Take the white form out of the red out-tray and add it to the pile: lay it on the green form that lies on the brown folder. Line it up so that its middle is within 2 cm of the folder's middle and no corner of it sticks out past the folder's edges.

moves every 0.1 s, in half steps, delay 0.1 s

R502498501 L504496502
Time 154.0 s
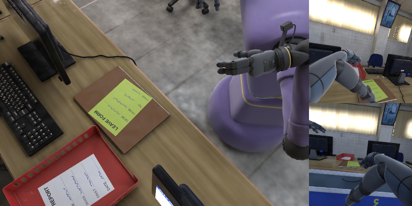C562 R564687464495568427415459467083t517489604i526592607m507592607e589726551 L559646362426553541562531572083t517511604i526408607m507408607e619689314

Lt500502499i500498499m500498499
Lt500508497i500492496m500492496
L502498501t499514492i500485491m500485491
Lt498516489i500483489m500484489
Lt500514489i500486490
Li500492493m500492493
Lt501504496
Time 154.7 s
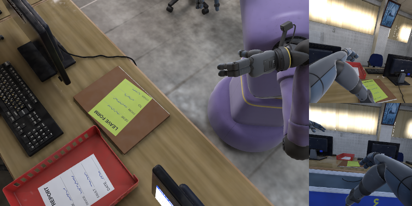C562 R564687464495568427415459467083t517489604i526592607m507592607e589726551 L559646361426553541562531572083t516527594i526391596m507391596e619689314

hold
Li500501501m500501501
L492500494500496500500t500496503i500505504m500505504
L471508482503490499500
L449516469505484498500i500505504m500505504
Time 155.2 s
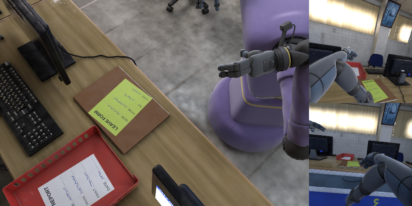C562 R564687464495568427415459467083t517489604i526592607m507592607e589726551 L558646361425553540561531573083t517531591i526389594m507389594e619689314

L432522458505480498500t500498502
L422524450505476498500
L420524449505474498500
L420524449505474498500t500499501i500504502m500502501
L420524449505474498500i500501500m500501500
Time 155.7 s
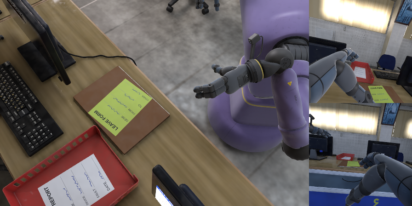C562 R564687464495568427415459467083t517489604i526592607m507592607e589726551 L539653349420553528546526585083t517526595i526394598m507394598e619689314

L422524450505474498500i500502501
L421524452507474499500i500499499m500499499
L419524451507476499500
L419522451505476498500
L419522451505474498500i500499500m500499500
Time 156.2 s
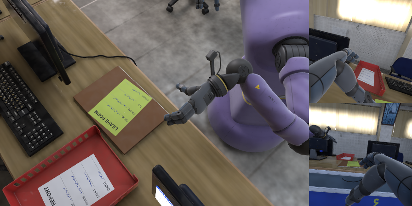C562 R564687464495568427415459467083t517489604i526592607m507592607e589726551 L516661334416554511525519595083t517525596i526395598m507395598e617674315

L419522453507474499500
L418522455507476499500e432428543
L418522455507476499500
L418524455507476499500
R504496502 L419520456507474499500
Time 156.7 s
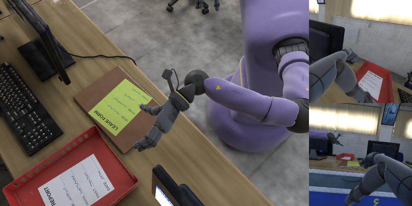C562 R564687464495569427415459467083t517489604i526592607m507592607e588726551 L493669319417556494502513599083t517525596i526394598m507394598e602653324

L425520458508476497500
L433518465507480499500
L442516469504482500500
L450512474504486500500
L458510480504488500500
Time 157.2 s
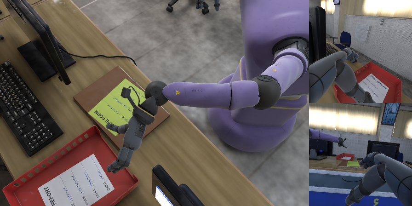C562 R564686464495569427415459467083t517489604i526592607m507592607e588726551 L473676306421558480481509598083t517525596i526394598m507394598e579652341

L472508485503490499500
L488504496
hold
L505494503
hold
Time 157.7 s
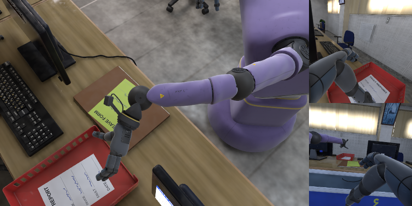C562 R564686464495569427415459467083t517489604i526592607m507592607e588726551 L466678302423559476475507597083t517525596i526394598m507394598e568658351

R499502502 L503500504
R495516502e500512509 L501514503e489520503
R488538501500500496500e493534510 L501534503e490532493
R481560501499500493500e495556506 L499548502501500498500e492540485
R478572504497500492500e503568506 L502550501e493540483
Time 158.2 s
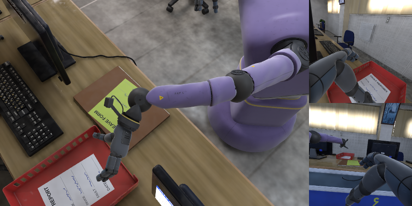C562 R563691464496569427415460467083t517489604i526592607m507592607e588730552 L465683302423559476475507597083t517525596i526394598m507394598e568661349

R479570505499500493500e502566505 L505544503e496538482
R485558503499500493500e493558501 L506534501e496536482
R486554502499500493500e491556500 L507532499e497538485
R487550502499500493500e488552501 L506526501e497536485
R492532503e480540499 L509512500499500502500e498530487
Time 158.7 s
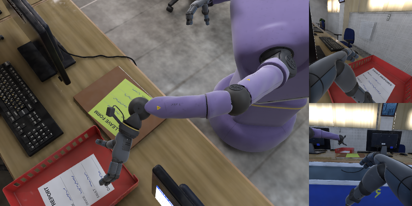C562 R557710465501568427412466467083t517489604i526592607m507592607e587747553 L465696302423560476475507597083t517525596i526394598m507394598e568670343

L508496502
L506490501
hold
hold
hold
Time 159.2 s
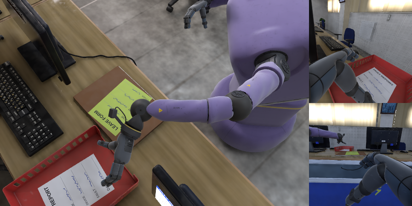C562 R556714465503568427411468467083t517489604i526592607m507592607e584751552 L466697302423559476475507597083t517525596i526394598m507394598e570673340

L504498502 E500613
hold
hold
hold
R502498501
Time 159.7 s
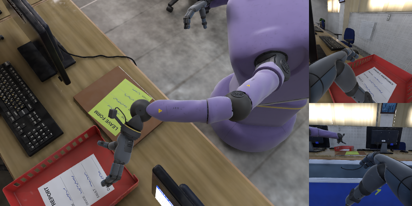C562 R556714465503568427411468467083t517489604i526592607m507592607e584751552 L466697302423559476475507597083t517525596i526394598m507394598e570673340

hold
L500502500502498501500
L494514499
L486530497504498502500
L477544492505496503500
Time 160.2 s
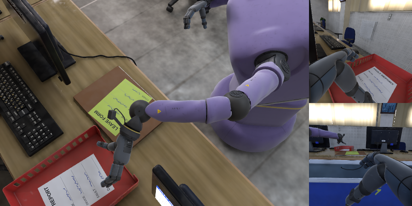C562 R556714465503568427411468467083t517489604i526592607m507592607e584751552 L465699302423559476474506596083t517525596i526394598m507394598e568674341

L474554489505494503500
L473558491505496503500
L476552490505496503500
L481540493504496502500
L488528496502498501500
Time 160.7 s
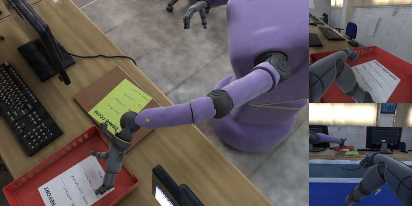C562 R556714465503568427411468467083t517489604i526592607m507592607e584751552 L457714298423559476470500595083t517525596i526394598m507394598e558685349

L498512499502498501500
hold
hold
hold
hold
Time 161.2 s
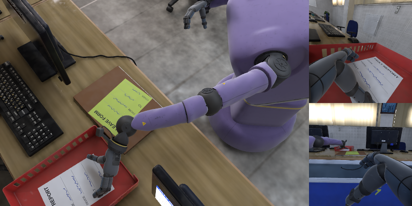C562 R556714465503568427411468467083t517489604i526592607m507592607e584751552 L455718297423558475469499595083t517525596i526394598m507394598e554691354

hold
L507498504
L505502503
L504506500498502499500
L505508503
L508504502
L507502504
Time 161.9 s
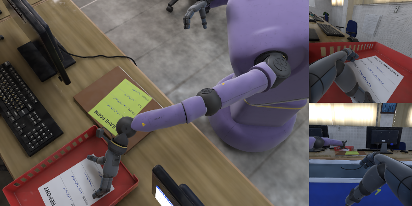C562 R556715465503568427411468467083t517489604i526592607m507592607e584751552 L455720297423559476469500595083t517525596i526394598m507394598e553693354

L505504503
L505504503
L507504504
L507506504
L507494504
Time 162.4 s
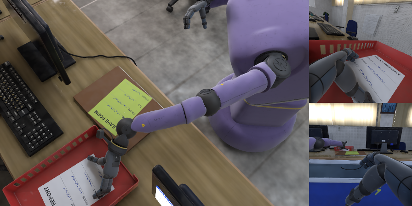C562 R556714465503568427411468467083t517489604i526592607m507592607e584751552 L455722297423559475469500595083t517525596i526394598m507394598e553694355

L507494504
Lm500501500
hold
hold
hold
L511496506
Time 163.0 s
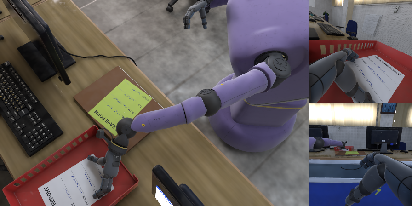C562 R556714465503568427411468467083t517489604i526592607m507592607e584751552 L455722297423559475469500595083t517525596i526394598m507394598e553693355

L517496511
L521496516
L521496516
L521496516
L521496516
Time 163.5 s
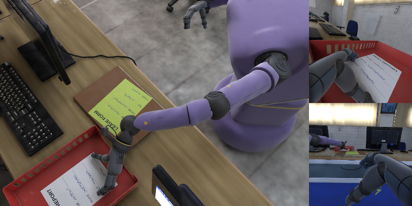C562 R556714465503568427411468467083t517489604i526592607m507592607e584751552 L458722300423559475469500595083t517525596i526394598m507394598e558688349

L518496514
hold
L505496503
hold
hold
L500482500498500499500
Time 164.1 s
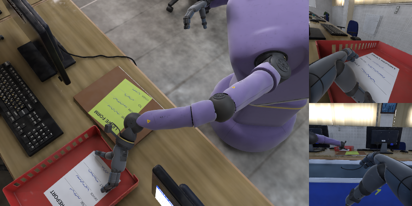C562 R556714465503568427411468467083t517489604i526592607m507592607e584751552 L461722302423559475469499595083t517525596i526394598m507394598e561685345

L494470495496502498500
L481478488495504497500
L473494482491504495500
L480500487493504496500
L496498498496502498500
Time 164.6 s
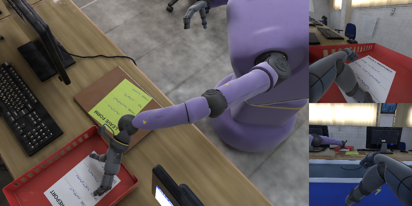C562 R556715465503568427411468467083t517489604i526592607m507592607e584751552 L455719298424560475472505596083t517525596i526394598m507394598e556688351

hold
hold
L506496501
hold
L505498503
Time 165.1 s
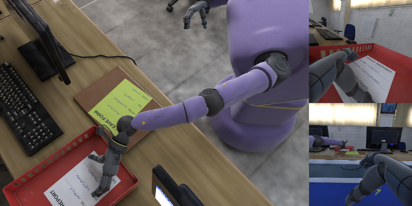C562 R556714465503568427411468467083t517489604i526592607m507592607e584751552 L455719298424560474472506596083t517525596i526394598m507394598e554691353

L505500503
L505504503
L506504501
L506504501
L506506501
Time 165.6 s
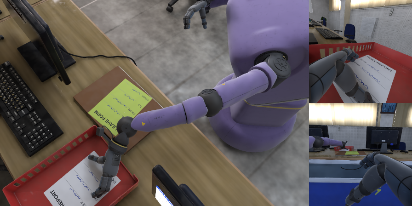C562 R556714465503568427411468467083t517489604i526592607m507592607e584751552 L455720297424560474472506596083t517525596i526394598m507394598e554692354

L505506503
L505504503
L505502503
L507502504
L507504504
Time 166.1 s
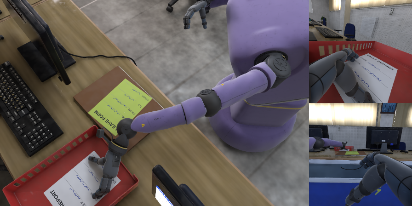C562 R556714465503568427411468467083t517489604i526592607m507592607e584751552 L455723297424560474472506596083t517525596i526394598m507394598e553694354

L507506504
L505496503
hold
hold
hold
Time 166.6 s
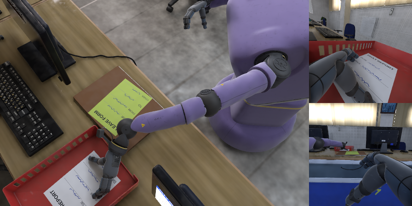C562 R556714465503568427411468467083t517489604i526592607m507592607e584751552 L455723297424560474472506596083t517525596i526394598m507394598e553694354

hold
Lt499500500
hold
L509496505500504500500
L512498506500510500500
L512496506499512502500m500501501
L510496507500512500500
L510498507500512500500
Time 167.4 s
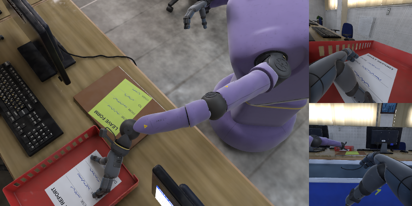C562 R556714465503568427411468467083t517489604i526592607m507592607e584751552 L456723298423560478478507597083t517525596i526394598m507394598e557690349

L511498506500512500500
L511496506500512500500
L510498507500512500500
L508498506500512500500
L509496505500512500500
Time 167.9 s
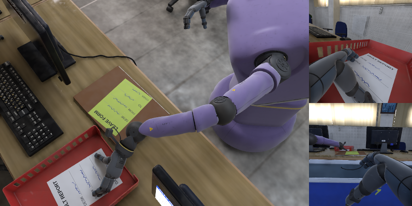C562 R556714465503568427411468467083t517489604i526592607m507592607e584751552 L457723300421560487489507599083t517525596i526394598m507394598e563687343

L507498504t498500500
hold
hold
L502484501500496500500m500501500
L500476500500492500500
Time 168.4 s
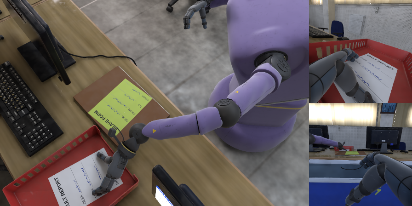C562 R556714465503568427411468467083t517489604i526592607m507592607e584751552 L458723300421560492494507600083t517525596i526394598m507394598e565686340

L497478501501486498500
L496490500502478496500t501500500
L494498499502474496500m500499500
L496498500502478496500
L501498503501486498500
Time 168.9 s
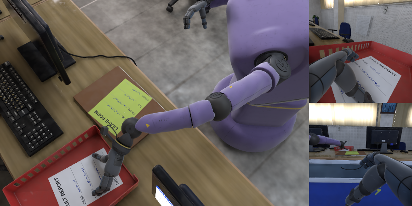C562 R556714465503568427411468467083t517489604i526592607m507592607e584751552 L456721299424562480479506598083t516525596i526394598m507394598e558688349

hold
hold
hold
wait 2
L506498501
L508500502
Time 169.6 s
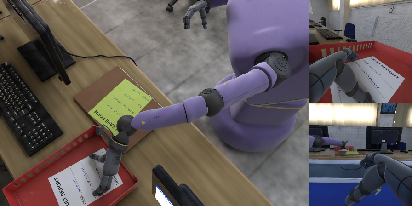C562 R556714465503568427411468467083t517489604i526592607m507592607e584751552 L455721299426563476473506596083t517525596i526394598m507394598e554691353

L508504502
L506504501
L505504503498500499500
L504502505
L507504504
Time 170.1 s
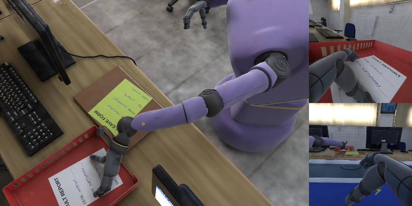C562 R556714465503568427411468467083t517489604i526592607m507592607e584751552 L456723299427563475473506596083t517525596i526394598m507394598e554691353

L507506504m500501500
L505496503
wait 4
Lt499500499
Lt499499500i500501500
L506498501t499496502i500503501m500502501
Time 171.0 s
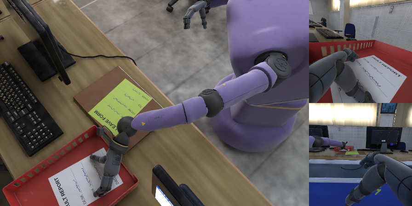C562 R556714465503568427411468467083t517489604i526592607m507592607e584751552 L456723299427563475473507596083t517525595i526394598m507394598e554691353

L506500501t500498502i500504503m500504503
Lt500497502
L505502503i500501500m500499500
Lt499495503i500505502m500503501
Lt499490505i500509503m500505502
L505500503t499487506i500512504m500507503
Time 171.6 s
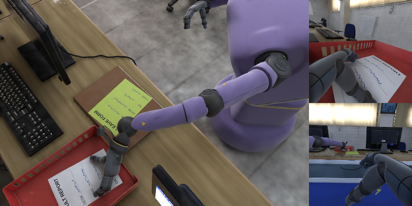C562 R556714465503568427411468467083t517489604i526592607m507592607e584751552 L456723298427563475473507596083t518522597i526395599m507395599e554692353

hold
L505502503t499491503i500510503m500504502
L507502504t499493502m500503501
L509500505i500508502
L509500505500502500500t498495502i500508503m500503502
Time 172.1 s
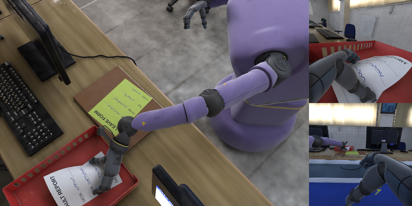C562 R556714465503568427411468467083t517489604i526592607m507592607e584751552 L456722298427563475473507596083t520510603i526403602m507403602e555691352

L507500504t497495502i500508503m500503502
L507500504t497494501i500509503m500503502
L507500504t497493501i500509503m500503502
L508500502t498493501i500509503m500503502
L508500502498502499500t498486502i500519502m500514502
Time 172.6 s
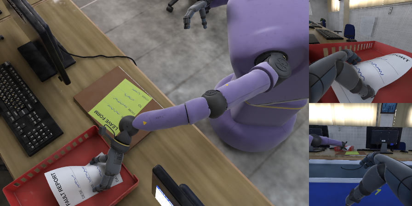C562 R556714465503568427411468467083t517489604i526592607m507592607e584751552 L457722299426563475474507596079t519503605i526409605m507409605e556689350

L507500504t498488502i500516502m500512502
Lt498495501i500510501m500507501
L504502505t498506499i500500501m500499500
L504502505501502498500t499511499i500495500m500495500
Lt498509498i500498499m500498499
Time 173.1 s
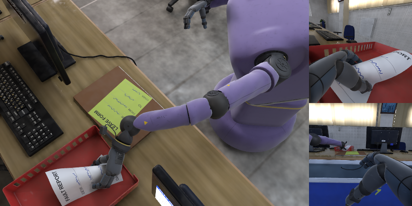C562 R556714465503568427411468467083t517489604i526592607m507592607e584751552 L458721299426563475474509596058t518494607i526420607m507420607e557688349

L505500503t498506498
L505500503500500500500t498499500i500503500m500501500
Lt499491501i500508501m500504501
L505500503498502499500t499483501i500512500m500507500
Lt499483500i500513500m500507500
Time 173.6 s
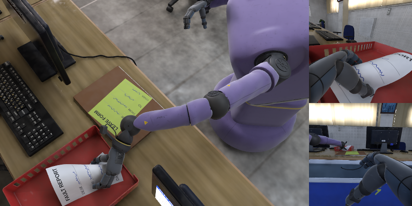C562 R556714465503568427411468467083t517489604i526592607m507592607e584751552 L458721299426563475475509596067t518501606i526418607m507418607e558687349

Lt499486499i500511499m500506500
Li500510499m500505500
L504502502t499499499i500508499m500505500
Lt499506500i500504500
Lt499506500i500503500m500503500
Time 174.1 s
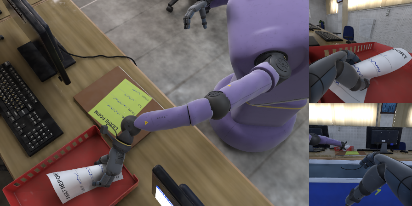C562 R556714465503568427411468467083t517489604i526592607m507592607e584751552 L458721299426563475476510596039t518483606i526428606m507428606e558687348

L504492502i500503500
L503480504
L504456505
L508428511
L511414517
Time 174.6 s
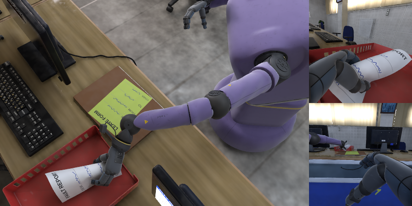C562 R556715465503568427411468467083t517489604i526592607m507592607e584751552 L458717299426563475476510597042t517489606i526431606m507431606e558685348

L513410527500498500500
L519420546
L526436572503496499500
L532456589503494499500
L533472601504494497500
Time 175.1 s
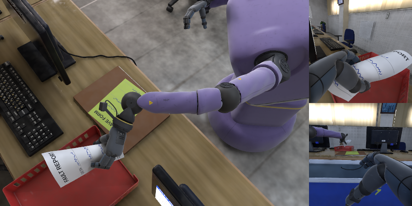C562 R556714465503568427411468467083t517489604i526592607m507592607e584751552 L461697310427564475474509596042t517489606i526431606m507431606e563672348

L536482604504494497500e503484508
L535488606504492497500e493502510
L536496604504492497500e485506515
L535502606504492497500e480502526
L537500607505492498500e477496535
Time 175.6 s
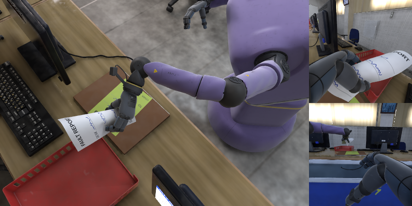C562 R556715465503568427411468467083t517489604i526592607m507592607e584751552 L470692338430566472468507595042t517489606i526431606m507431606e565667349

L534504608505492496500e474494545
L532512603504492497500e471498548
L529530592504492497500
L524540571504494497500e471520534
L517540550503496499500e473534517
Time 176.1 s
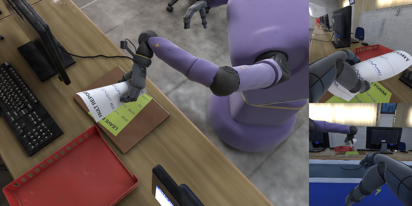C562 R556714465503568426411468467083t517489604i526592607m507592607e585751552 L479695365434568469461504592042t517489606i526431606m507431606e560666359

L511528526e481530510
L506508510e489516508
L504500502501500498500
hold
hold
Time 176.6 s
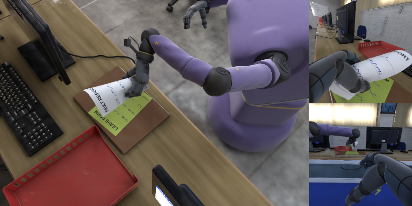C562 R556714465503568427411468467083t517489604i526592607m507592607e584751552 L481702373435569468459503591042t517489606i526431606m507431606e557670361

hold
L502496501
L503494499
hold
hold
hold
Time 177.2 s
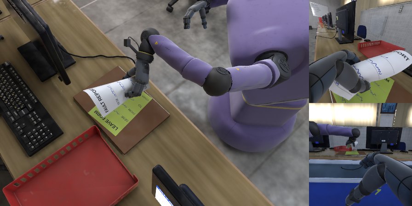C562 R556714465503568427411468467083t517489604i526592607m507592607e584751552 L481702372435569469459503591042t517489606i526431606m507431606e557670361

L503520504500498500500
L502544505499496497500e481532510
L499552506500496496500e477546509
L500546504502496496500e481544506
L504534502e485540503
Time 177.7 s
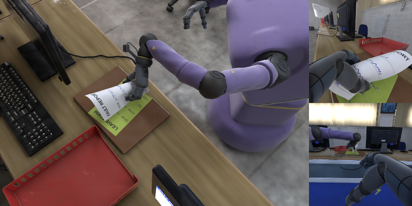C562 R556715465503568427411468467083t517489604i526592607m507592607e584751552 L481711373437571467457504590042t517489606i526431606m507431606e554676361

L504524502e487536502
L503514499
hold
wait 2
Lt500503500i500497500m500497500
Lt500516499i500484499m500484499
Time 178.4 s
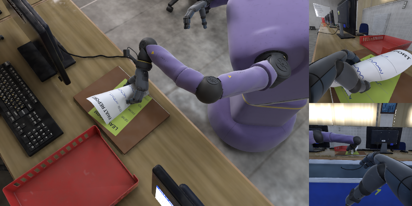C562 R556714465503568427411468467083t517489604i526592607m507592607e584751552 L481716373438571467457504590042t517489606i526431606m507431606e553682360

Lt500528495i500471495m500473496
Lt499527494i500470494m500470494
Lt498519493i500479494
Lt498511495m500489496
hold
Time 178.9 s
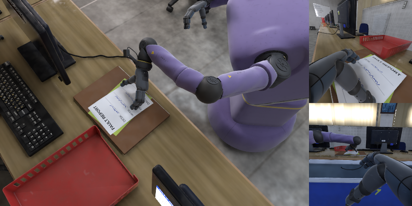C562 R556714465503568427411468467083t517489604i526592607m507592607e584751552 L481716373438571467457504590083t515518600i526399601m507399601e553682360

Lt502503498
Lt502501499
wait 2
L502480501500502500500
L503458499500506500500
L511438497499512502500
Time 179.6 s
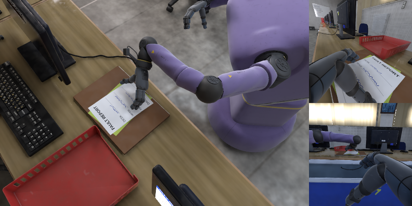C562 R556715465503568427411468467083t517489604i526592607m507592607e584751552 L481714374437571468458504591083t517522598i526397600m507397600e553681360

L522426493498516504500
L540422487495520504500
L557426482495522506500
L564430477495522509500
L561432478495520509500
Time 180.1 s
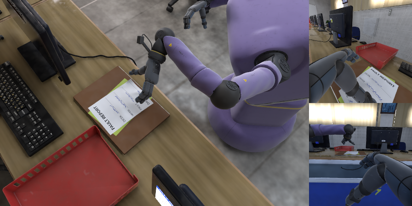C562 R556714465503568426411468467083t517489604i526592607m507592607e584751552 L491695370430567477474506596083t517522598i526397600m507397600e562672350

L552442482496518507500
L538456488495514504500e540482471
L521476495
hold
hold
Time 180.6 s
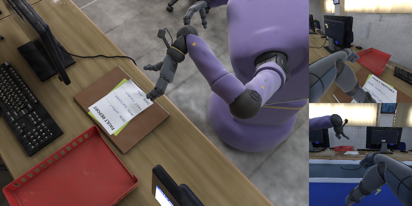C562 R556714465503568427411468467083t517489604i526592607m507592607e584751552 L501684367424563484486508599083t517522598i526397600m507397600e574668339

hold
L503496499
hold
hold
hold
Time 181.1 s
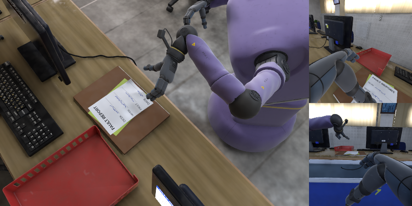C562 R556714465503568427411468467083t517489604i526592607m507592607e584751552 L501684367424563484486508599083t517522598i526397600m507397600e574668339

hold
hold
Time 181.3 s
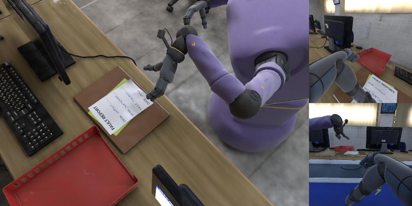C562 R556714465503568427411468467083t517489604i526592607m507592607e584751552 L501684367424563484486508599083t517522598i526397600m507397600e574668339

hold
hold
hold
hold
hold
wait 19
done
